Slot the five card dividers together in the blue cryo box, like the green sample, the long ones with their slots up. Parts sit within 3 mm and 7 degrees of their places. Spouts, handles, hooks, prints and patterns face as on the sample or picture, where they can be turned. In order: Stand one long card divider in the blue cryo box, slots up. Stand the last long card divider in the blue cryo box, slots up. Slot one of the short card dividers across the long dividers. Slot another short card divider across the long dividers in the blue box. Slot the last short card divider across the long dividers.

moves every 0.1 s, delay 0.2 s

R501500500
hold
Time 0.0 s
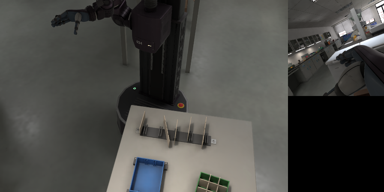C547 R421672506460527412409474533081t513490603i518589604m503590605r489590602l476588586e443654599

Ri501500500r500491501l500498501
Rm501500500r500464495l502480506
Ri502500500m502500500r502446473l505455497
Rr502456456l506448473
Rl504466460
hold
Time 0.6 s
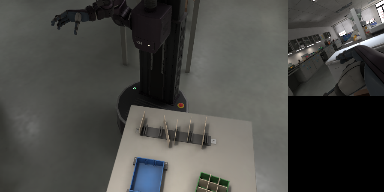C547 R421672506460527412409474533081t513490603i519589604m504590605r489554597l478567591e443654599

Rl500500487
Rr500500498l501500498
R502500499r500500498l500500498
R503504498501499498500
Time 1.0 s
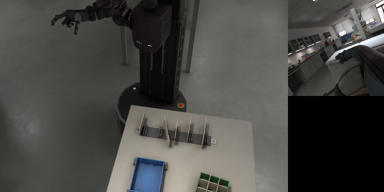C547 R421672506460527412409474533081t513489603i520589604m505590605r491533559l482532552e443654599

R506511495502498495500r500500498
R509519492504496490500
R513527489505494486500
R518534488507492482500r500500499e493505492
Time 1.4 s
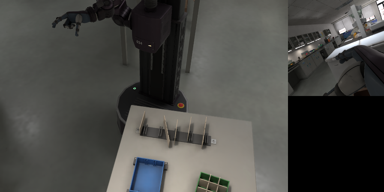C547 R422675505463530412408478531081t513489603i520589604m505590605r491533557l482532551e442654599

R525540487508491478500e492506491
R533545487509489474500e490508489
R540548488510488469500e486510487
R549548491510487465500e484512486
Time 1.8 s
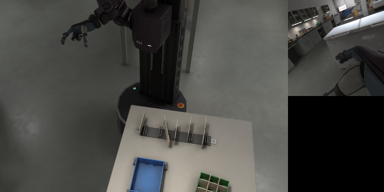C547 R431690500483546413402501520081t513489603i520589604m505590605r491533556l482532550e439656595

R558544494510487461500e482514485
R566538498510487458500e481517484
R572529502510487454500e480519484
R576517506510487451500e479522485
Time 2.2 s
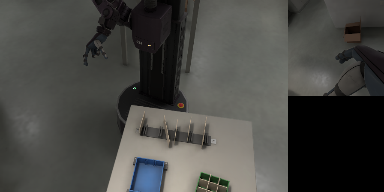C547 R453709498524556421412547506081t513489603i520589604m505590605r491533556l482532550e434661589

R576502509509489448500e479524485
R572486511508492445500e478526486
R565470510508494443500e478526487
R553456508508497442500e479527488
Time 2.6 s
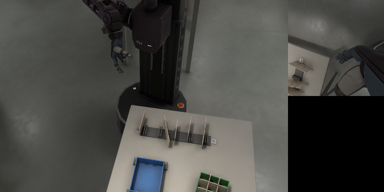C547 R484713501567533434460592506081t513489603i520589604m505590605r491533556l482532550e427669583

R539444504508501442500e481527490
R521437499509506444500e483525493
R505436494509510447500e485522495
R490440488510514450500e486520496
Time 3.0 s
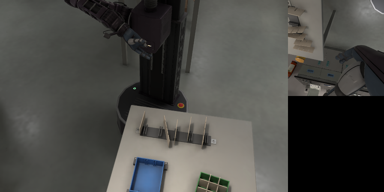C547 R503693503574482435536592516081t513489603i520589604m505590605r491533556l482532550e419678578

R478449484513517454500e488517498
R468461481516519459500
R463475480519520464500e491513501
R461489482522521469500e492512501
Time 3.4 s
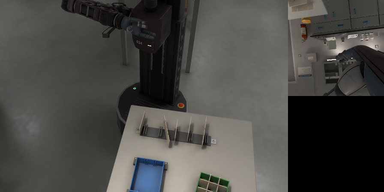C547 R497670498537457418588546515081t513489603i520589604m505590605r491533556l482532550e414685577

R463503485526520474500e492512501
R467516490529518478500e493511501
R472525496531515482500e494510501
R478532503532512485500e494509502
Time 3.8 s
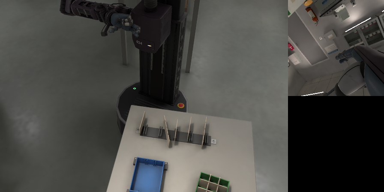C547 R481667491500475403600508498081t513489603i520589604m505590605r491533556l482532550e411689577

R485536510532508488500e494508502
R491536517532505492500e495507502
R495535522531502494500e495506503
R499532526529499496500e496506503
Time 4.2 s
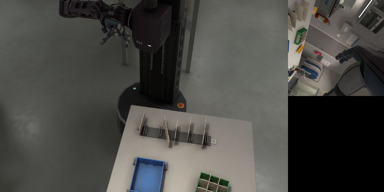C547 R470682492482525405597491479081t513489603i520589604m505590605r491533556l482532550e409693578

R502529529527496497500e496505503
R504525531525494498500e497505502
R504520531523494499500e497504501
R504516529520493499500
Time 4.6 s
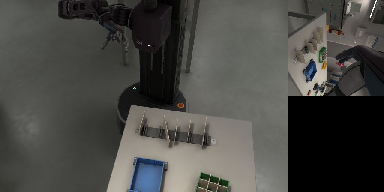C547 R469695501485557419597494478081t513489603i520589604m505590605r491533556l482532550e407696579

R504512525516493500500
R504510522513494500500
R503507518510495500500
R503504514508496500500
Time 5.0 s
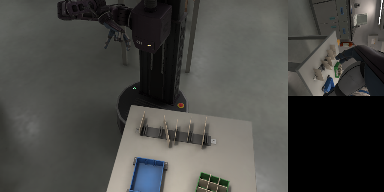C547 R471703515493578438599499487081t513489603i520589604m505590605r491533556l482532550e406698580

R502502508505497500500
hold
hold
R501500500
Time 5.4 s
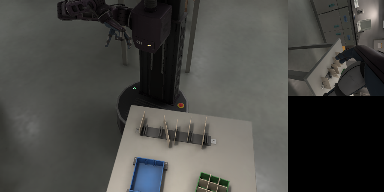C547 R471705520496584446600500492081t513489603i520589604m505590605r491533556l482532550e405698580

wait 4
R502499500
hold
hold
R502500500
hold
hold
B502501501
B508507504
B517515509
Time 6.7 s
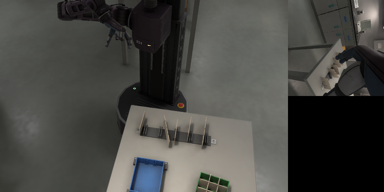C547 R472705520496584446600500492081t513489603i520589604m505590605r491533556l482532550e405698580

B527523514
B535529519
B541535522
B545539525
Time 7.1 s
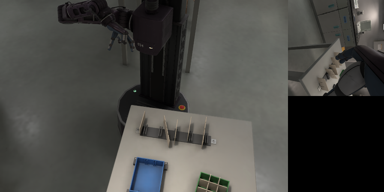C547 R475704514497584445600500494081t513489603i520589604m505590605r491533556l482532550e409698568

B548542526
B548543527
B547541526
B544538524
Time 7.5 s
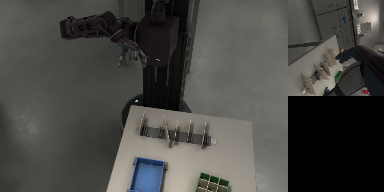C547 R490705483501584445600500502081t513489603i520589604m505590605r491533556l482532550e418698536

B539533521
B533529518
B525521513
B516513509
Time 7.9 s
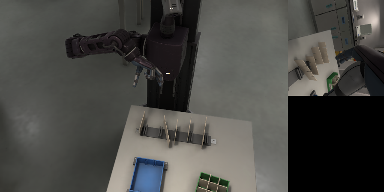C547 R505705457505584446600500509081t513489603i520589604m505590605r491533556l482532550e430698505

B507505504
hold
hold
R501500500
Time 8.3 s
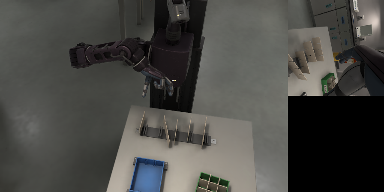C547 R513705447507584446599500512081t513489603i520589604m505590605r491533556l482532550e435698493

hold
hold
hold
hold
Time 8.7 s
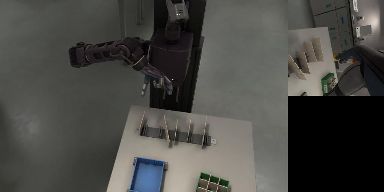C547 R512705448507584446599500512081t513489603i520589604m505590605r491533556l482532550e435698493

R503507498t500511501i500485501m500488500
R506514495t500512501
R507518493t500513501i500487500m500488500
R508518493t500512500i500490500m500488500
R507518493t500512500i500488500m500488500
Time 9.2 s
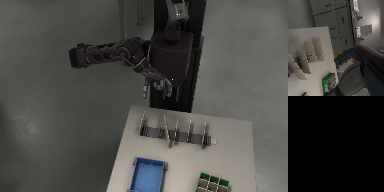C547 R513707447507584446599500512068t513498605i520577606m505581605r491533556l482532550e435699492

R507518493t500512500i500488500m500488500
R507518493t500511500i500488500m500488500
R508518493t500510500i500494500m500488500
R508518494t500509500i500494500m500495500
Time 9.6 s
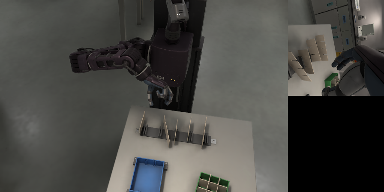C547 R515715444507584446599500512041t513511605i520564606m505567605r491533556l482532550e436703490

R507518494t500504500m500495500
R507518493t500504500e502505496
R507518493t501506498i500496499m500495498r500501499l500500499
R507518493499501500500t500501500i500499500m500499500
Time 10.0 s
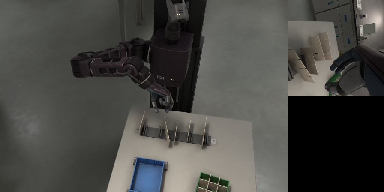C547 R518722441507584446599500512022t513522605i520556606m505557606r491533556l482532550e437706487

R507518494t499500500i500501500
R507518494t499498501l501500500
R508518493i500501500
R508518493
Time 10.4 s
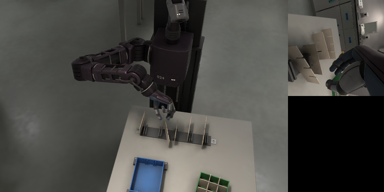C547 R520730438506584445599500511017t513524604i520554605m505554605r491534555l482532550e438709486

R507518493
R507518494
R506516494
R504510496
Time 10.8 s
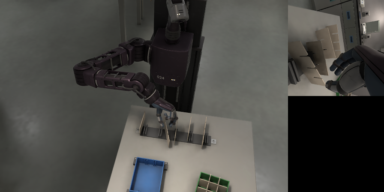C547 R523736435506584445599500511018t512524605i520555605m505555606r491534555l482533550e440713483

hold
hold
hold
hold
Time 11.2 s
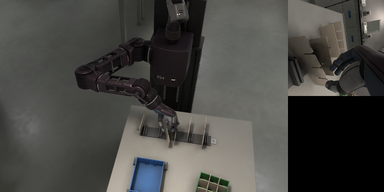C547 R524741433506584445599500511018t512524605i520555605m505555606r491534555l482533550e441716481

R501506501t500506500i500495500m500494500
R501512502
R501515502t500506500i500495500m500494500
R501514501t500506500i500495500m500494500
R501510500t500506500i500495500m500494500
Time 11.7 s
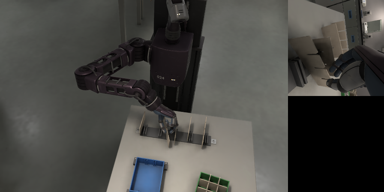C547 R524744434506583445599500511009t512528605i520551605m505550606r491534555l482533550e440717482

R501506500t500506500i500494500m500494500
R501503500t500505499i500494499m500496499
Rt502513494i499495497m499494496
Rt504526487i497490495m499489493r500500497l500500498
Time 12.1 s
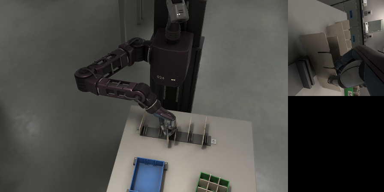C547 R524748434507583445599500511000t512533605i520546606m505544606r491534555l482533550e440719482

Rt506534480i496486492m499486490
Rt505531482l501500498
R501495501i497485492m500485490r500500498l501501498
R501485501m500485491r500500498
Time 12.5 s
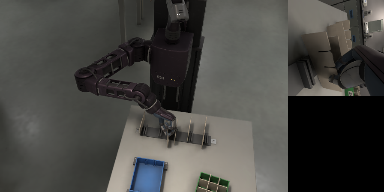C547 R524748433506583445599500511000t512536604i519545605m504543605r492534553l482533548e440720482

R501473500500501500500r500500498l500500498e503482500
R502464499500502500500e504477500
R498464491501503499500i497485493r500500498l500500498e506479499
R493472475501504498500
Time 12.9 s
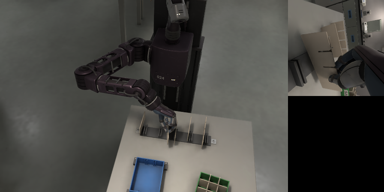C547 R524741433506584445599500510000t512536604i520545605m504544605r492534551l482533546e440716482

R488483461501505498500
R485492452501505498500i499483492r500501498l500501499
R484498449501505498500
R484500448501505498500
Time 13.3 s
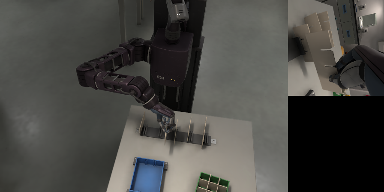C547 R520731422505584447600497505000t512536604i517546605m504543605r492534549l482533544e443711480

R484500448501506499500
R483500448501506499500e528500482
R484501449500506499500e531498483
R484503451500505499500
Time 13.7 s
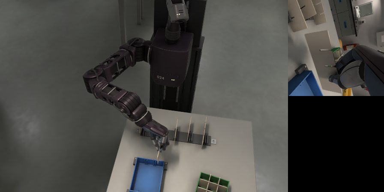C547 R514731401504586449600494498000t512536604i517546605m504543605r492535548l482534543e451714474

R488508460500505499500t504529484r500501499l500501499
R492513473500504499500
R496513485
hold
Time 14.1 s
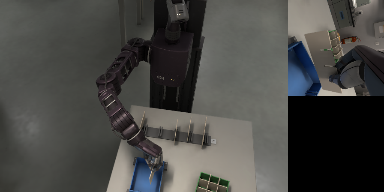C547 R508733385503586450599492492000t512536604i517546605m504543605r492535548l482534543e465714467

hold
R501500501
hold
hold
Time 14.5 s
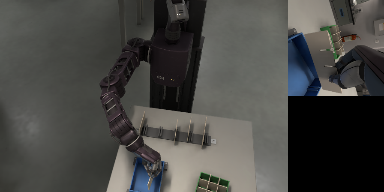C547 R507736381502586449599492490000t512536604i517546605m504543605r492536547l482535543e469715465

R500501501500496502500
R500503501499492504500t503529483
R500504501499490505500
R500505501499491504500
R500505501500494503500
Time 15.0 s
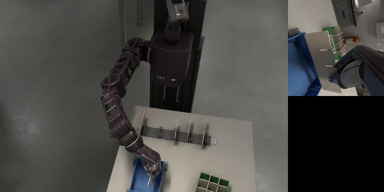C547 R507737381502586449600494495000t512536604i517546605m504543605r492536547l482535543e471715465

R501506501
R501505500
R500504499
R500504500498500501500
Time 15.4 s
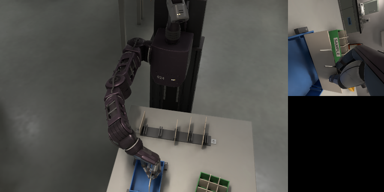C547 R507739381503586449600498504000t511536604i517546605m504543605r492536547l482535543e475715464

R501505502496500501500
R501506503496500501500
R501506502497500500500
hold
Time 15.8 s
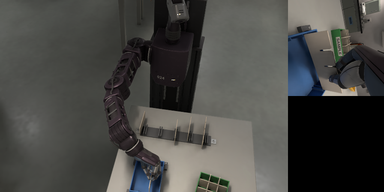C547 R506741381503585448600499504000t511536604i517546605m504543605r492536547l482535543e472717464

R501501501
Rt502528484
hold
hold
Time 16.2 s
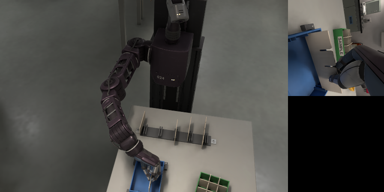C547 R506743381503583445600500504000t511536604i517546605m504543605r492536547l482535543e469719465

hold
hold
R501499501
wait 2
R501504501
R501509501
R501512501
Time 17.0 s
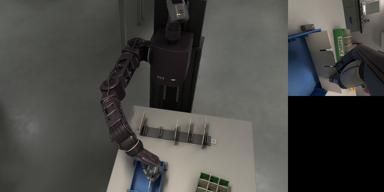C547 R506743381503583445600500504000t511536604i517546605m504543605r492536547l482535543e469719465

R501511501
R501508500
R501506501
R501506500
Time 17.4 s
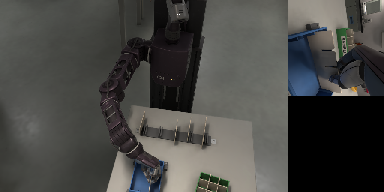C547 R506747381503583444600499504000t511536604i517545605m504543605r492536547l482535543e468721465

hold
hold
R501503500t502522489i499486493m500489493
R501501500t500508497i500495498m500496498
R501500500t500499500i501501500m500501500
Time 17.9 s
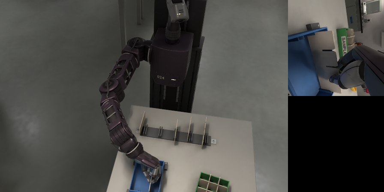C547 R507747381503583444600499504000t510536604i517545605m504543605r492536547l482535543e468722465

R501500501501501500500t500497500i501503500m500503500
R502499508502505499500t500496500i500505500m500505500e485498506
R504498516503508498500t501492500i501508500m500508500r500500503l500499503
R505496521504510498500t502493500i502506500m501507500r500499503
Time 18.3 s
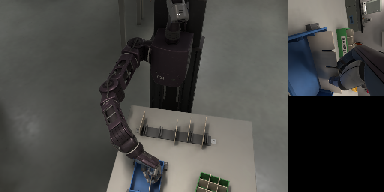C547 R507747381503583445600499504000t510533604i517547605m504545605r492536547l482535543e468722465

R505496520504510498500t502495500i502502500m501504500r500498506l501498505
R504498513503506498500i502499500r500500504l500500503
Rt501500500r500500503l500500503
Rr500500502l500500501
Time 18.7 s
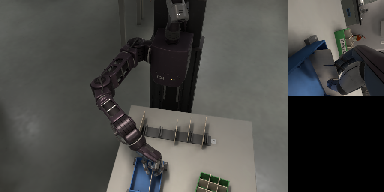C547 R508746389498586449599497489015t512526604i518553605m505553605r492534552l482533547e458721469

Rl500500501
Rr500500502l500500501
Rt500504500i501496500m500495500r500500502l501499502
hold
Rm500495500
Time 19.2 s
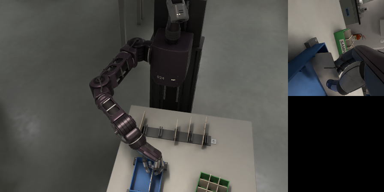C547 R508746389498587450599496489014t512526604i519552605m505553605r492534554l482534549e457721470

Rt500503500i500496500m500495500
Rt500503500i500496500m500495500
Rt500503500i500496500m500495500
Rt500503500i500495500
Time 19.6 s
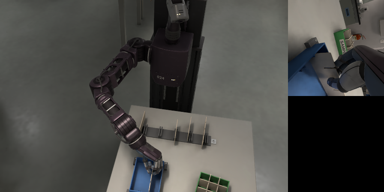C547 R508746389498587450599496489004t512530604i520547605m505546605r492534556l482533550e457721470

Rt500501500i499497500m500499499
Rt501511496i498495498m499494497r500500499l500500499
Rt503523489i497490495m499489493r500500497l500500498
Rt505531482i496486492m499485490
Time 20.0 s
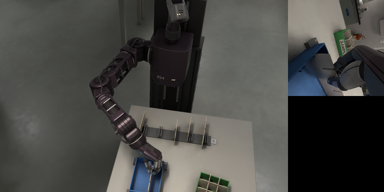C547 R508746390498587450599496489000t512532605i521544606m505544606r492534556l482533550e457721470

Rt505529483l501500498
R501500501499501501500t504529484i495486493m500485491r500500498l501500498
R501502502496501501500r500500498
R501504503495500501500i494486493r500500498l500500498
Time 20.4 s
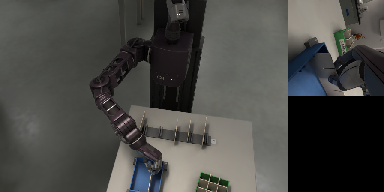C547 R508746389498587450599496489000t513534603i522543605m504543605r492534553l483533548e457721470

R501505503495500501500
R501506503497500501500r499500498l500500498
R501504501
R500503500
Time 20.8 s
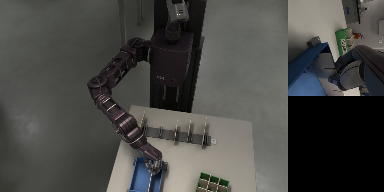C547 R508748390496583445599497488000t512534603i519543605m505543605r492534551l483533546e455722471

Rr500501498l500501499
hold
hold
R501500501t502515494i499492497m499492496
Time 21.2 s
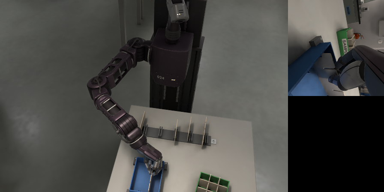C547 R508749390497583444599497489000t512535603i519543605m505543605r492534549l482534544e454723471

R501499501t501500500i500499500m500499500r500499501l500499501
Rt500498500i500502500m500502500
Rt500496500i499504500m501504500
Rt500491500i500511500m500511500r500500501l500500501
R501497501t500491500m500512499r500500502l500500502
R501488501t500494501i501506500m500507500r500501504l500500503
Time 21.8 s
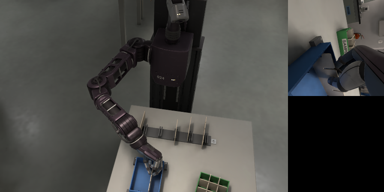C547 R508749390496583444599497489003t512531604i519547605m505546605r492534549l482533545e454723471

R502478501
R509470506r500500503l501500503
R517470513500501501500e502478501
R530479523500503501500r500500502e500477503
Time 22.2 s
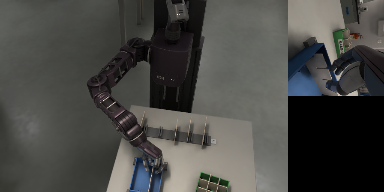C547 R508743390496583444599497489019t512523605i520554605m505555605r492534553l482533548e454721471

R541491532500503501500r500500501l500500501
R547499536500503501500r500500501
R548500537500503501500
R549500538501503500500
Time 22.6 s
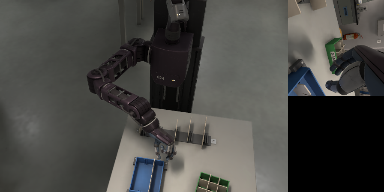C547 R520736400493583444599498485018t512524605i520554605m505555605r492534555l482533550e455712472

R548499538501503500500
R548499538501503500500
R548501537500503501500
R547504536500503501500e532486492
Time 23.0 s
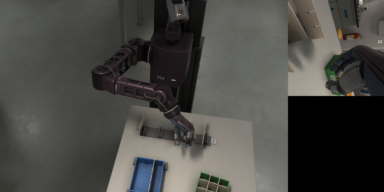C547 R539736415490583445598499481018t512524605i520554605m505555605r492534555l482533550e460707471

R542508533500503501500e532488493
R534510527
R524511520501502500500
R513507510
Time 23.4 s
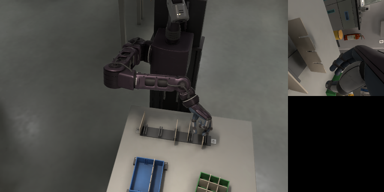C547 R556738429487583445597500477018t512524605i520554605m505555605r492534555l482533550e472701468

hold
R501500501
hold
hold
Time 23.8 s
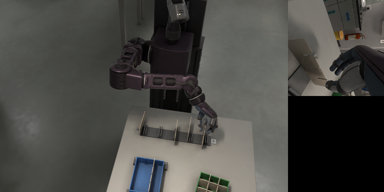C547 R561741432486583446597501475018t512524605i520554605m505555605r492534555l482533550e478701466

R500506500t500507500i500495500m500495500
R500513500500499500500
R500516501i500495500m500495500
R500515501t500506500i500495500m500494500
R500511501t500506500i500495500m500495500
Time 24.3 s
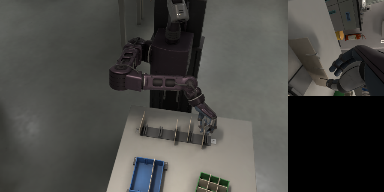C547 R561743432486583446597500476011t512528605i520551605m505551606r492534555l482533550e478703466

R500507500t500506500i500495500m500494500
Ri500495500
Rt502514495i499494498m500494497r500500499l500500499
R500502500500500500500t504526486i497489494m499490493r500500497l500500498
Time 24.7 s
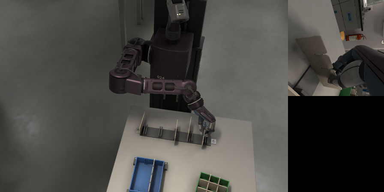C547 R561748432487583446597500476000t512533605i520546606m505546606r492534555l482533550e477706465

Rt506534479i496486491m499486490l501500498
Rt506532481i496485492l501500498
R501495500i496484492m500484491r500500498l501501498
R501485501r500500498
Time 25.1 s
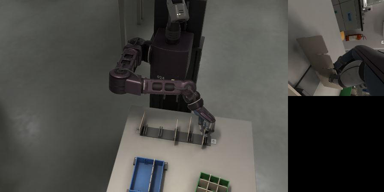C547 R561748432487583446597500477000t511536604i520545605m504545605r492534553l482533548e477706465

R500473500r500500498l500500498
R499463500500499499500
R492464494r500500498l500500498
R478472483500498499500
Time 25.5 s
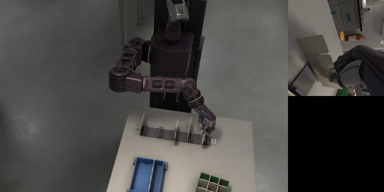C547 R561743432487583446597500477000t512536604i521544605m505545605r492534551l483533546e477703466

R465483473501497498500e471501508
R458493468501497498500m499483490r500501498l500501499
R456498467500498498500
R456500466500498499500
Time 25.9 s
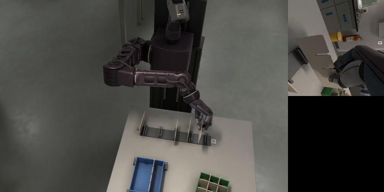C547 R553731426490584446598499479000t512536604i521544605m505545605r492534549l482533544e470699469

R456500466500498499500
R457500466501498499500r499501499l500501499
R457500466501498499500
R456500466500497499500
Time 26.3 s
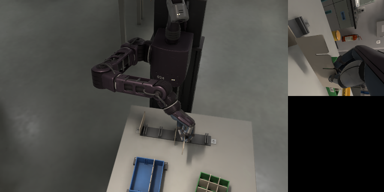C547 R535731412494584447598496482000t512536604i521544605m505545605r492535548l482534544e459706471

R456500467500497499500
R457500467500498499500
R459500467500498499500
R460502468500498499500
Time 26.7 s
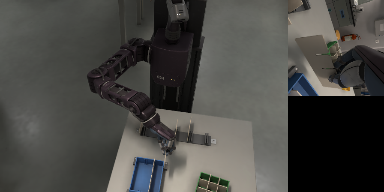C547 R520731400497585448599495485000t512536604i521544605m505545605r491536547l482535543e455712472

R466507474500498499500
R477513482
R488513490500499500500
hold
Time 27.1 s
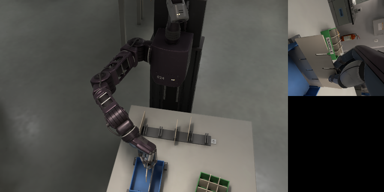C547 R502733386501586449599492489000t512536604i521544605m505545605r491536547l482535543e460715469

R500501500
hold
hold
R501503501497506501500e488500504
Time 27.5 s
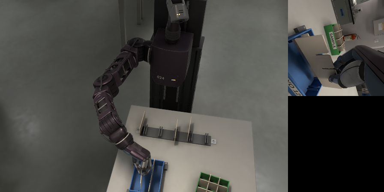C547 R498736383502586449599492490000t512536604i521544605m505545605r491536547l482535543e462717468

R501507501496510502500
R501508502496508501500
R501506501
R502505500
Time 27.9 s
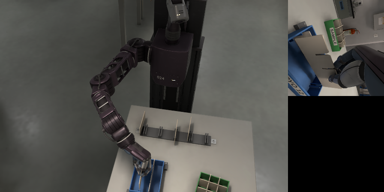C547 R498738383496584446598493482000t512536604i521544605m505545605r491536547l482535543e458717470

R501504499
R501504500498500501500t507531482i495484492r500501500
R501505501496500501500
R501506502
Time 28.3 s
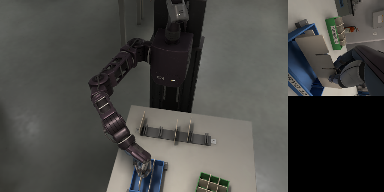C547 R498740383496583445598492481000t512536604i521544605m505545605r491536547l482535543e457719470

R501506502498500500500
hold
R501502501
hold
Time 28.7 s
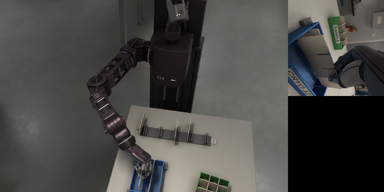C547 R498742383495581442598492481000t512536604i519544605m505545605r491536547l482535543e454721471

hold
hold
R502503500
R502506500
R502508501499500501500
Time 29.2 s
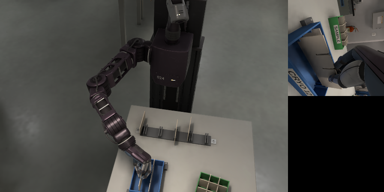C547 R498743383495581441598492481000t512536604i519544605m505545605r491536547l482535543e454721471

R501508501
R501508501
R501507500
R501505500
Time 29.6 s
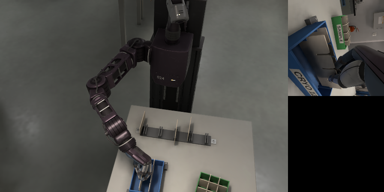C547 R498746383495580441598493481000t512536604i519544605m505545605r491536547l482535543e453723472

R501503501
R501502501
hold
hold
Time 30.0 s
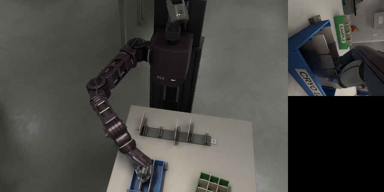C547 R498748383495580441598493481000t512536604i519544605m505545605r491536547l482535543e453724472

R501499500t505524488i497488494m499487492
Rt502509497i499496499m500495498
Rt500499500i501501500m500501500
R501498501500500500500t500497500i501503500m500503500
Rt500495500i501505500m500505500
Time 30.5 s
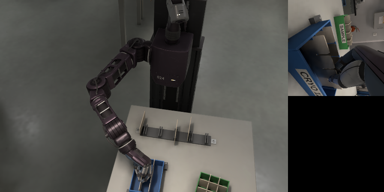C547 R498748383495581441598493481000t512535604i518545605m505545605r491536547l482535543e453725472

R501497501t501489500i501511500m500510500r500498502l500498502
R502489500i501508500m500507500r500499503l501498503
R502479502501500500500t501494500i500504500r500498506l500499504
R502471509504500499500r500500504l500500503
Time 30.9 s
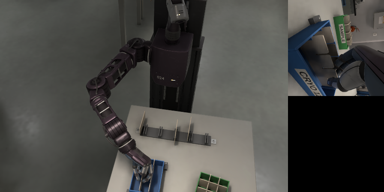C547 R498747383495581441598493481012t512528605i520553605m505553606r491535548l482534544e453724472

R501471520508500499500r500500502e494478506
R501480535512500499500r500500502l500500501
R501491548514500499500l500500501
R501498555515500499500l500500501
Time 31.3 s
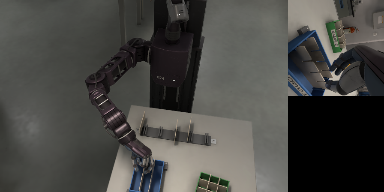C547 R498738387496584445598493481018t513524605i520554605m505555605r492535552l482534547e453718472

R501499556515500499500r500500502l501500501
R502499556516500498500l501500501e477493521
R502499557516500498500e478493522
R502500557516500498500l500500501e480495521
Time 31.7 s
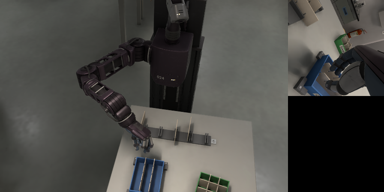C547 R498736410497593465598496479018t513524605i520554605m505555605r492534555l482533548e443715480

R502500557515500499500e481498521
R502502555515500499500e483499520
R502505550514500499500l500499501e485500519
R501507541512500499500
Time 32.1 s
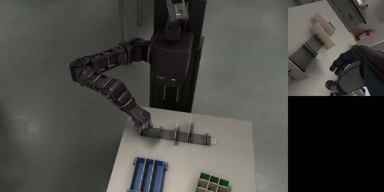C547 R498736433498599484598498478018t513524605i520554605m505555605r492534555l482533549e435712488

R501507530509500499500
R502505516506499499500
hold
hold
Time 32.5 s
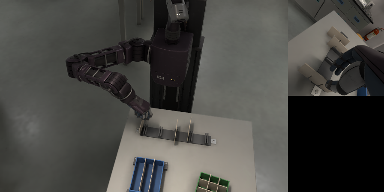C547 R498739448499600498598500478018t513524605i520554605m505555605r492534555l482533550e429713495

hold
hold
R501506501t500505500i500495500m500495500
R501513501
R501517501t500505500i500495500m500495500
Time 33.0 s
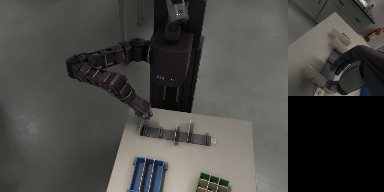C547 R498739449500600500598500479018t513524605i520554605m505555605r492534555l482532550e429713495

R501515501t500505500i500495500m500494500
R501511501t500505500i500495500m500495500
R501507500t500505500i500495500m500494500
Rt500505500i500495500m500495500
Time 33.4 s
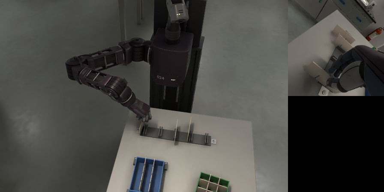C547 R498745449500600500598500479007t513529605i520549605m505549606r492534555l482532550e428716495

Rt500505498i499497499m500497498
Rt502518492i498492496m499493495r500500498l501501498
Rt504529484i497487493m499488492
Rt504531482i496485492m499486491r500500497
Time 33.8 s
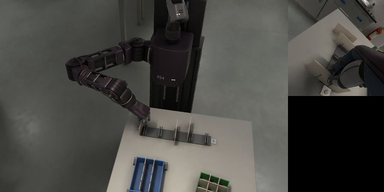C547 R498746449500600500598500479000t513532605i520544606m505544606r492534555l482532550e428717495

R501494501m499485491l501500498
R501483501i493487493r500500498
R501472500499505500500r500500498l500500498
R501466500499512499500i495485493r500500498l500500498e500479506
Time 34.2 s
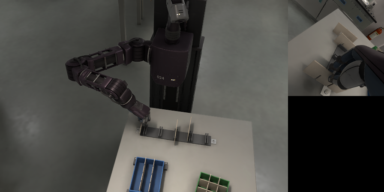C547 R498746449500600500598500479000t513535604i522543605m505544605r492534553l482533548e428717495

R501467494499517499500
R502472484499520499500i497483491r500500498l500500498
R502481474499521499500
R502492468499521499500
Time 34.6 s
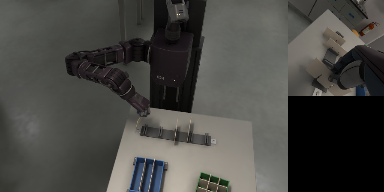C547 R498734448501600499594499466000t513536603i518545606m506544605r492534551l482533546e429710497

R502498464498520500500t504528484r500501498l500501499
R503500463498521500500
R503500463498521500500
R503500464498521499500e515489487
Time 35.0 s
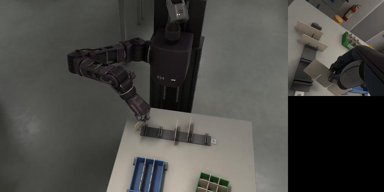C547 R499730438501600498582498443000t513536604i521544605m506544605r492534549l482533544e433706493

R502500463498520499500i495484492r500501499l500501499
R503500464498520499500
R503500464498521500500
R503500463498521500500
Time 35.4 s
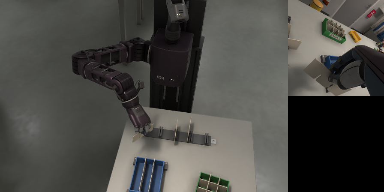C547 R500729421501600496560496420000t513536604i521544605m506544605r492535548l482535543e439702487

R503500463498521500500
R502500463498521500500
R502500463498521500500
R503500464498520499500
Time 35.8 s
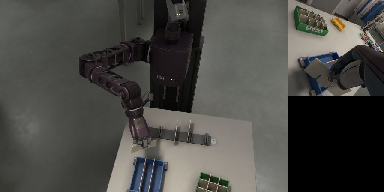C547 R501730406501600494535494406000t513536604i520544605m506544605r492536547l482535543e448700480

R503500463498521499500e536498482
R503501463498521500500e542498481
R503503466498520500500
R503508472499517500500
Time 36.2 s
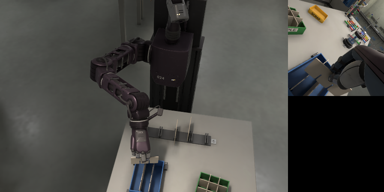C547 R501729393500600492511492401000t513536604i520544605m506544605r492536547l482535543e461699473

R502510482499512500500
R501506492
hold
hold
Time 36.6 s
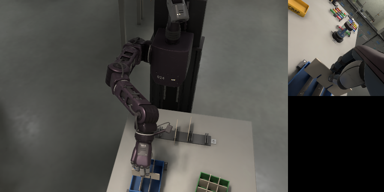C547 R502732380499600491484491402000t513536604i520544605m506544605r492536547l482535543e476701467

hold
R501503501495498502500
R502507502491496502500
R501508502
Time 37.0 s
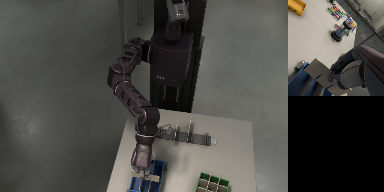C547 R502732379498600490482490402000t513536604i520544605m506544605r492536547l482535543e476701467

R501508502
R501508501
R501508500
R501509500
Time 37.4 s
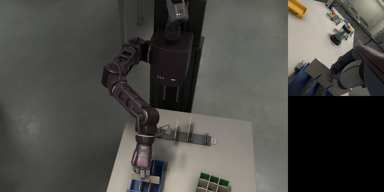C547 R502735379497598482486482403000t513536604i520544605m506544605r492536547l482535543e471702468

R501510501
hold
hold
hold
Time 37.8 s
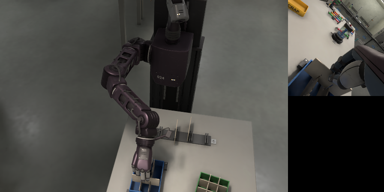C547 R502738379497598483486482403000t513536604i520544605m506544605r492536547l482535543e470704467

R501504501
R501509501499499500500
R501512500
R501511500
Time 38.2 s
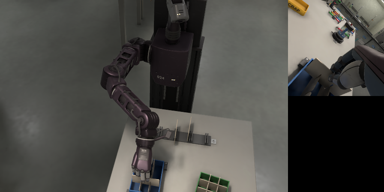C547 R502740379497598483486482403000t513536604i520544605m506544605r492536547l482535543e470704468

R501510501e499502500
R501510501t503527484i496483491e500500500
R501509501e500502499
R501508501
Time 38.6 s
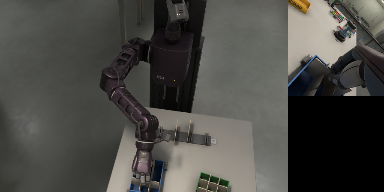C547 R502744379497598482487482403000t513536604i520544605m506544605r492536547l482535543e469706467

hold
hold
hold
R501501500t502521490i497488494m498488493
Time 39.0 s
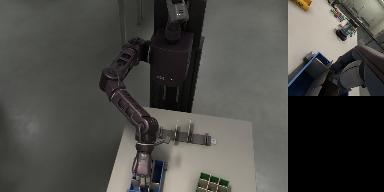C547 R502747379497598482487481403000t513536603i520544605m506544605r492536547l482535543e468707467

Rt500507497i499496498m499496498
Rt500499500i500501500m500501500
Rt500497500i499503500m500503500
R501500501t500496500i500505500m501505500
R501498501t500490500i500510500m500511500r500500503l501498502
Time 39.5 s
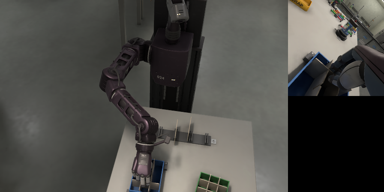C547 R502747379497598482487481403000t513534604i521545605m506545605r492536547l482535543e469707467

R501489501i499508500m500509500r500499503l500499502
R501478502500498501500t499494501i499505500m499505500r500498506l500498505
R504472506501492501500r500500503l500499503
R507473511502485501500r500500503
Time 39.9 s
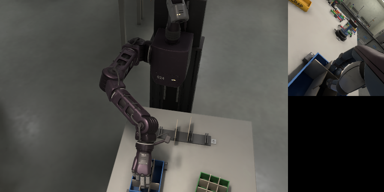C547 R502746379497598482487482403015t513526604i520554605m506554605r492535549l482534544e469706467

R510482519502481502500r500500502l500500501
R514492525502480502500l500500501
R516497528502480501500r500500502
R516499528502480501500r500499502l501500502e482498509
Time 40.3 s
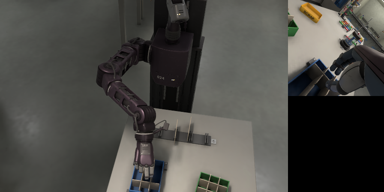C547 R505737385499599484508484402018t512524605i520555605m505555605r492534554l482533548e465703470

R516500528503479501500e484499509
R516500528503480502500
R517500529503480502500l500500501
R516500529503480501500
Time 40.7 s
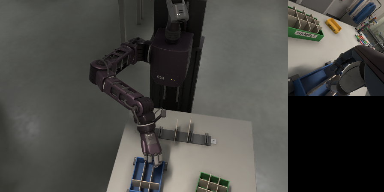C547 R511736396501599487535487407018t512524605i520555605m505555605r492533556l482533549e458702473

R516500529503479501500
R516499529502480501500
R517499529502480501500
R517500528503480502500e497503501
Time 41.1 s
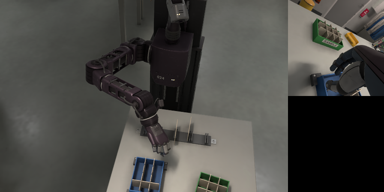C547 R516736406502599490557491418018t512524605i520555605m505555605r492533556l482533550e453703475

R517500528503480502500e499502500
R518500529502479502500e500503499
R517500529502480501500e501504498
R516501528503480501500e502505497
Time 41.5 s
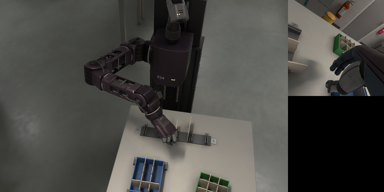C547 R523736419502600494580495440018t512524605i520555605m505555605r492533556l482533550e452705476

R517502528503480501500
R517505528503480502500
R515506525502482502500
R512507521502485501500
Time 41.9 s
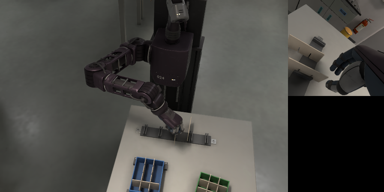C547 R529737430502600497593498464018t512524605i520555605m505555605r492533556l482533550e452706475

R508504513501490500500
hold
hold
hold
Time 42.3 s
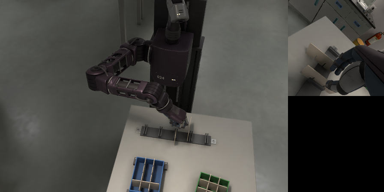C547 R533739437501600499598499482018t512524605i520555605m505555605r492533556l482533550e454709473

R501507501501500501500t500506500i500496500m500496500
R501513501
R501517501t500506500i500496500m500495500
R501515500t500505500i500496500m500495500
R501511500t500505500i500496500m500495500
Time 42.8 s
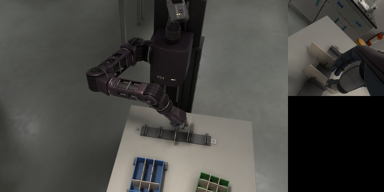C547 R533742438500600500598500482012t512528605i520552605m505552605r492533556l482533550e454711473

R501507500t500505500i500495500m500495500
Rt500505500i500495500m500495500
Rt500501500i500495500m500497500
Rt500503499i500498500m500499500
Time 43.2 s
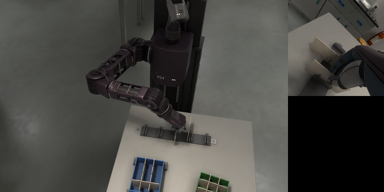C547 R533746437500600500598500482001t512533605i520548605m505547605r492533556l482533550e454714472

Rt502516493i499495497m499494496r500501498l500500499
Rt504529486i497490495m499489493r500500497l500500498
R501494501t505534480i496485492m499485490e501492501
R501483501t505532481r500500498l501500498
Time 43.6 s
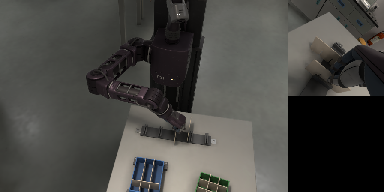C547 R533747437500600500598500482000t512533605i520545606m505545606r492533556l482533550e454714472

R501473501500505500500r500500498l501500498
R501469501499512499500m499484491r500500498
R499469498499518499500r500500498l500500498
R495472492499520499500
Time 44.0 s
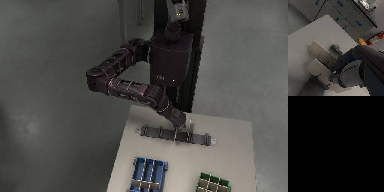C547 R533743437500600500598500482000t512536604i521545605m504545605r492534553l482533548e454709473

R492480485499521499500m499484490r500500498l500500498
R488490478498521500500
R485496475498521500500t505531482i495485492r499500498l500501498
R484499474499521499500e498491505
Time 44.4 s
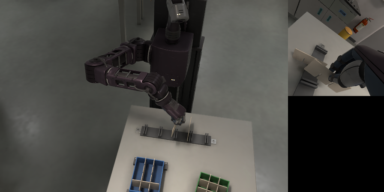C547 R531731434501600499589498455000t513537604i521545605m505545605r492533550l482533545e453701476

R484499474499521499500
R485500474498521499500r500501499l500501499
R486500474498521500500
R485500474499521500500
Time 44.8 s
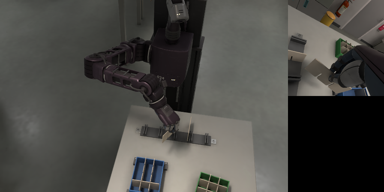C547 R526729425502600497575497434000t512537604i520545605m505545605r491533548l482534544e452698478

R485499474499521500500
R485499474498521499500
R485500474498521499500r500501499
R485500474498521500500e512494496
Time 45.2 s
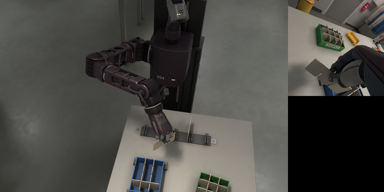C547 R518730413501600495550495413000t512537604i520545605m505545605r492534548l482535543e454696477

R485500474498521500500e514494495
R486499474498521500500e516496494
R485499474499521499500e517499492
R485500474499521500500e519500491
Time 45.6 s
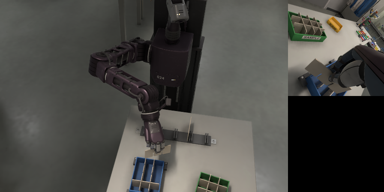C547 R512730402501600493523493403000t512537604i520545605m505545605r492535547l482535543e459694476

R486503476498520500500e519502491
R488508479498518500500
R492508486499514500500
R497504494499507500500
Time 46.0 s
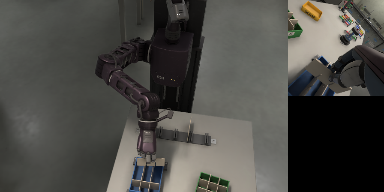C547 R506730393499600492497492400000t512537604i520545605m505545605r492535547l482535543e466694472

hold
hold
hold
R501503500502500501500
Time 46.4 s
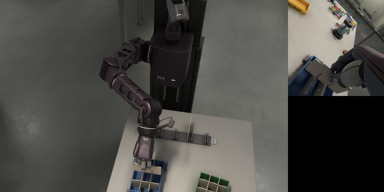C547 R503732387499600491482491402000t512537604i520545605m505545605r492535547l482535543e469696471

R501506500504500501500
R501508501
R501507501
R500507501
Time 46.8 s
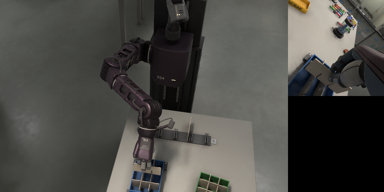C547 R503734387498600493482493402000t512537604i520545605m505545605r492535547l482535543e471696470

R501508501
R501510501
R501511500
hold
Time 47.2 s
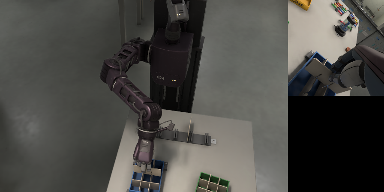C547 R503737388498600494482494402000t512537604i520545605m505545605r492535547l482535543e470698470

R501503501t504531482r500501500
hold
hold
hold
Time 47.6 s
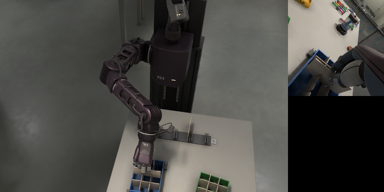C547 R503739387498600494482494402000t512537604i520545605m505545605r492535547l482535543e469699469

R501504500
R501508500
R501511501
R501512501
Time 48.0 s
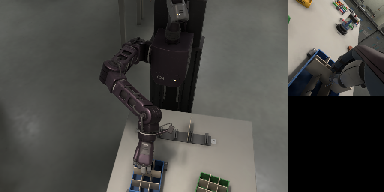C547 R503740388498600494482494402000t512537604i519545605m505545605r492536547l482535543e469699469

R501512500
R500511500
R501509501
R501508501
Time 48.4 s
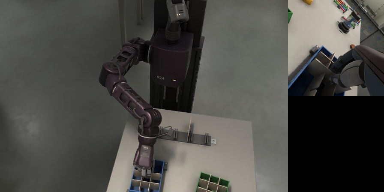C547 R503745387498600494482494402000t512537604i519545605m505545605r492536547l482535543e469701469

R501505500
hold
hold
Rt502516493i498492497m500491496
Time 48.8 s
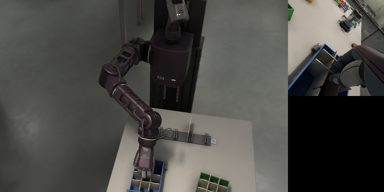C547 R503747388498600494482494402000t512537604i519545605m505545605r492536547l482535543e468703468

Rt501500500i500499500m500499500
Rt500498500i500502500m500502500
Rt500496500i500504500m500504500
R501500501t500490499i501511500m500510499r500500501l500500501
R501497501t500488499i500510500m500510500r500497503l501498502
R500488501t500492500i500505500m500505500r500498505l500498504e502491502
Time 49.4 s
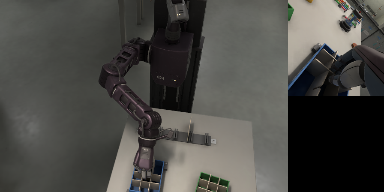C547 R503747388498600494482494402001t512534604i519547605m505547605r492536547l482535543e468703468

R501479501500498500500r500499503l500499503
R505473506500492501500r500500502l500500502
R510473511500485501500t501501500r500500502l500500501
R515482519500481501500l500500501
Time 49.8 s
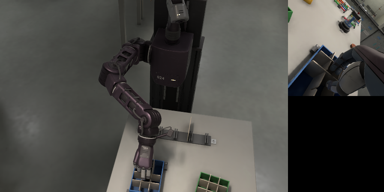C547 R503744388498600494483494402019t512523604i520555605m505555605r492534551l482533546e469700469

R520492524500479502500r500500502l500500501
R523498527500479502500r500500502l500500501
R523499527500480502500l500500501
R523499528500480501500r500500502l501500501e489497506
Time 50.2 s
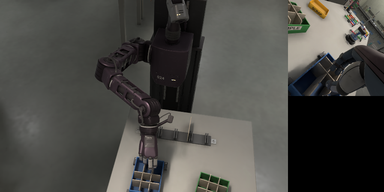C547 R509736394497600493506494400018t513524604i520555605m505555605r492534553l482533548e464697472

R523500528501480501500l501500502e491497506
R523499527501480501500
R523499527500479502500l500500501
R523500527500480502500
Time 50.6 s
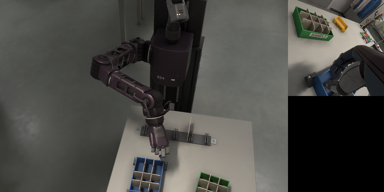C547 R517736405497600492534494406018t513524604i520555605m505555605r492534555l482533549e459696475

R523500527500480502500
R522500527501480502500
R522500528501480501500
R523500528501480501500e501501499
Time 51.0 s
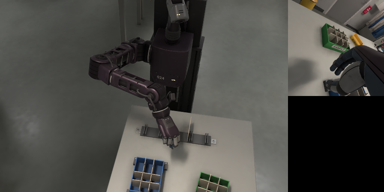C547 R526736416496600491559495419018t513524604i520555605m505555605r492534556l482533550e458697475

R523500527500480501500e503500498
R523500527500479502500
R523501527500479502500
R523503527500480502500
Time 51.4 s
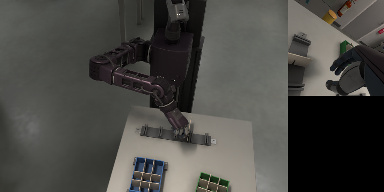C547 R533736425497600491577497436018t513524604i520555605m505555605r492534556l482533550e458697475

R522504526501480501500
R520506524501482501500
R516507520500485501500
R510505512500491501500
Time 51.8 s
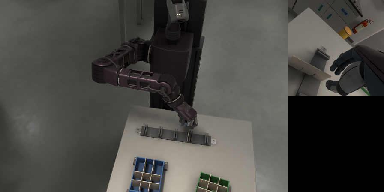C547 R543737437497599490593499463018t513524604i520555605m505555605r492534556l482533550e460700473

R504502505
hold
hold
hold
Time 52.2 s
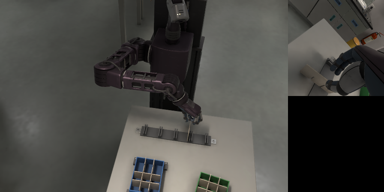C547 R547739442498599490597500477018t513524604i520555605m505555605r492534556l482533550e463702471

R501506500t500504500i500496500m500496500
R501513500
R501517500500499500500i500496500m500496500
R501515501t500503500i500496500m500496500e499505499
R501511501t500503500i500496500m500496500
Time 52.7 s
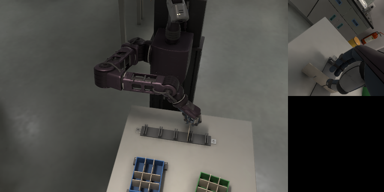C547 R547743442498599490597500477011t513527604i520552605m505551605r492534556l482533550e462703471

R501507501t500503500i500496500m500495500
Rt500503500i500495500m500495500
Rt500504500i500495500m500495500
Ri500495500m500496500
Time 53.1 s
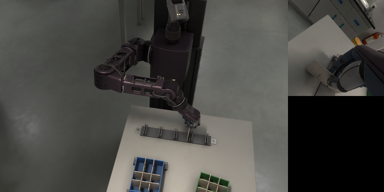C547 R547747442498599490597500478004t513530604i520547605m505546605r492534556l482533550e462705470

Rt499500500i500498500m500499500
Rt501512495i499494497m499495497r500500499l500500499
R500494500t503524488i497489494m499490493r500500497l500500498
R500484500t505532482i496486492m499486490
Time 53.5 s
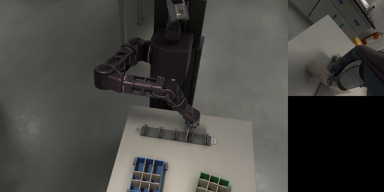C547 R547747442498599490597500478000t513531605i520543606m505543606r492534556l482533550e462705470

R501474500500504500500t504529484l501500498
R501468501500511499500t504529484i496485493m498485491r500500498l501501498
R498468498500517498500r500500498
R493471492499520498500r500500498l500500498
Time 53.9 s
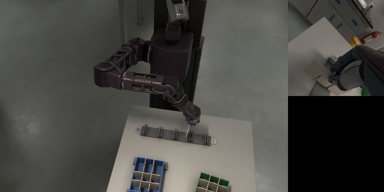C547 R547740442498600490597500474000t513534603i520543605m505543604r492534553l482533548e462702471

R486480485499521498500e495480512
R481490479499521498500i497484491r500500498l500500498e493486510
R478497476500521498500
R478499475500520498500
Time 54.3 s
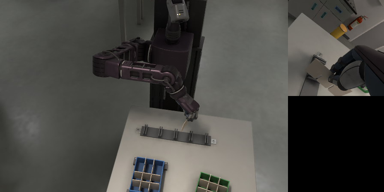C547 R543730438498599490586497449000t513535603i519543605m504543605r492533551l482533546e461693475

R478500475499520498500i497484492r499501498l500501499
R478500475499520498500
R477500475499521499500
R477500476499521499500
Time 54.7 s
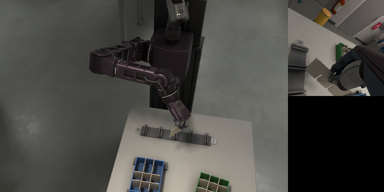C547 R534730428498600491568494427000t513534603i519543605m504542605r492534549l482534544e458692477

R478499476499520498500e501495503
R478499476500520498500
R479499476500520498500r500501499l500501499
R479500475499520499500
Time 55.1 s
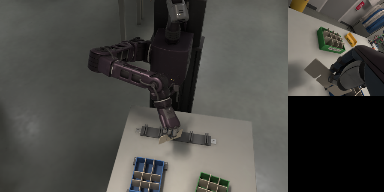C547 R526730419498600491548493412000t513534603i520543605m504543605r491534548l482535544e458691478

R478500475499521499500
R478500476499520498500
R478500476499520498500
R478500476499520498500
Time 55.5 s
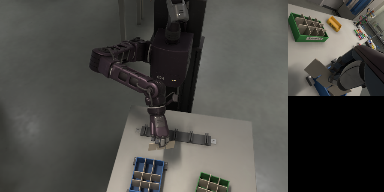C547 R516730407498600491518491402000t513534603i520543605m504543605r491535547l482535543e459690478

R480503478499520499500e511500494
R484508482499518499500e510502494
R489509488500513499500e508503495
R495505494
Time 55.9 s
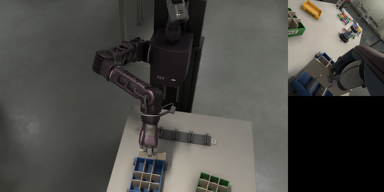C547 R508730399499600491493491401000t513534603i520543605m504543605r491535547l482535543e463691476

hold
R501499501499500501500
hold
hold
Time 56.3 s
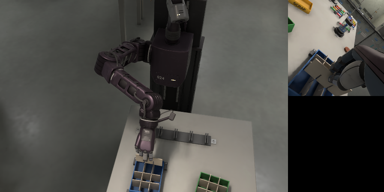C547 R505733395499600491482491402000t513534603i520543605m504543605r491535547l482535543e465692474

R501503501497497501500
R501506501495495501500
R501508501
R501507501
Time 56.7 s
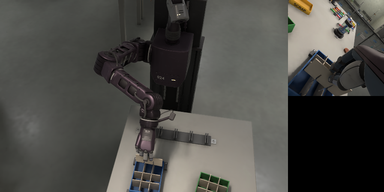C547 R505733395497599488484488402000t513534603i520543605m504543605r491535547l482535543e464692474

R502507501
R501508501i495483491m499486491r500501500
R501509500
R501510500
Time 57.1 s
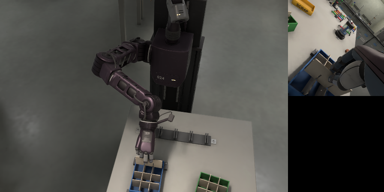C547 R505736395498599486486486402000t513534603i520543605m504543605r491535547l482535543e462694475

hold
R501503501
hold
hold
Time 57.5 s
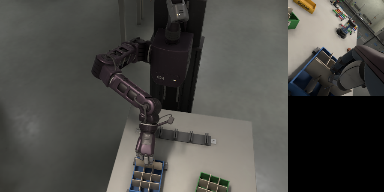C547 R505739395498599486486486402000t513534604i520543605m506542605r492536547l482535543e462695474

hold
R501504500500499500500
R501508500
R501511501
R501511501
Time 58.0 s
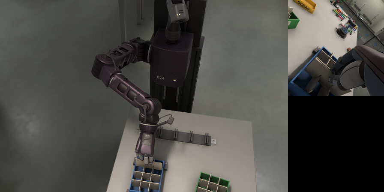C547 R505740395498599486486486402000t513534604i520543605m506543605r492536547l482535543e462696474

R501511501
R501511500
R501510500
R502508500
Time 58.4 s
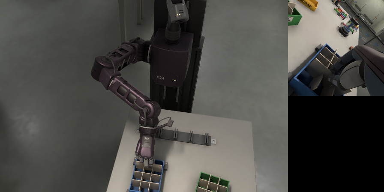C547 R505744395498599486487486402000t513534604i520543605m506543605r492536547l482535543e461698473

hold
R501502501
hold
hold
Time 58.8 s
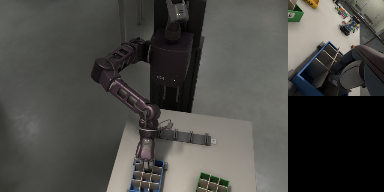C547 R505747395498599486487486402000t513534604i520543605m506543605r492536547l482535543e461699473

R501501500t502522489i497487494m498490494
R501500500t501508497i499496498m499496498
Rt500499500i501501500m500501500
Rt500497500i501503500m500503500
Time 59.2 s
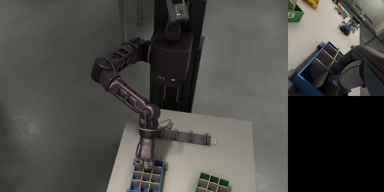C547 R505747395498599486487486402000t513534604i518543605m507543605r492536547l482535543e461699473

Rt500495500i501505500m500505500
Rt500490500i501512500m500512500r500500501l500498502
Ri501509500m499510500r500498505l500499502
R501497501t500495500m499506500r500499504l500499504
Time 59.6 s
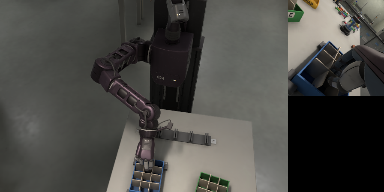C547 R505748395498599486487486402004t513530604i519547605m507547605r492536547l482535543e461699473

R501492501i500501500r500497504e502492502
R501486501t500501501r500498503l501498503
R502484501r500499503l501499503
R501486501
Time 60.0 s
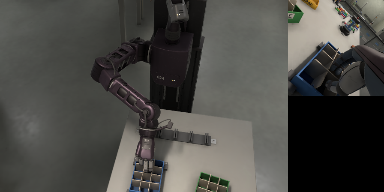C547 R505747395498599486487486402019t513523604i520555605m506555605r492534551l481534546e461698473

R501491500
Rr500501501l500500501
hold
hold
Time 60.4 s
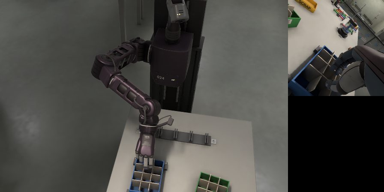C547 R505741395498599486487486402018t513524605i520555605m505555605r492533554l482533549e462696474

R501490502t500494499i500506500m500506500
R501480505t500484499i500516500m500516500
R503471512t500485500
R504468520t500489500m500510500
R506468525
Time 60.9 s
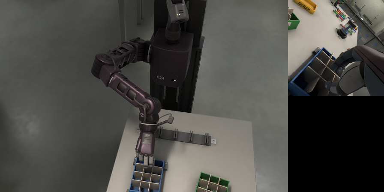C547 R505738396498599486487486402029t513519604i520561605m506561605r492534555l482533550e462694475

R506470526
R505476522e498481514
R504482517e500481513
R503490509
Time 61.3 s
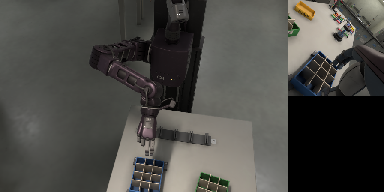C547 R506726404498599486487486402049t513508604i520570605m506570605r492534555l482533550e459687480

R502496504
hold
hold
hold
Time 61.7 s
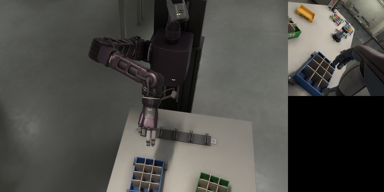C547 R507721409498599486487486402049t513508604i520570605m506570605r492534555l482533550e459682483

hold
hold
hold
hold
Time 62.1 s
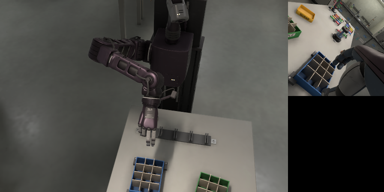C547 R507721409498599486487486402049t513508604i520570605m506570605r492534555l482533550e459682483

hold
hold
hold
hold
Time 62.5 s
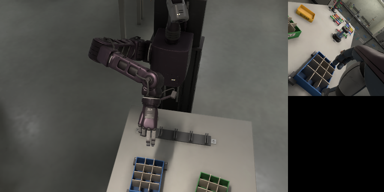C547 R507721409498599486487486402049t513508604i520570605m506570605r492534555l482533550e459682483

done
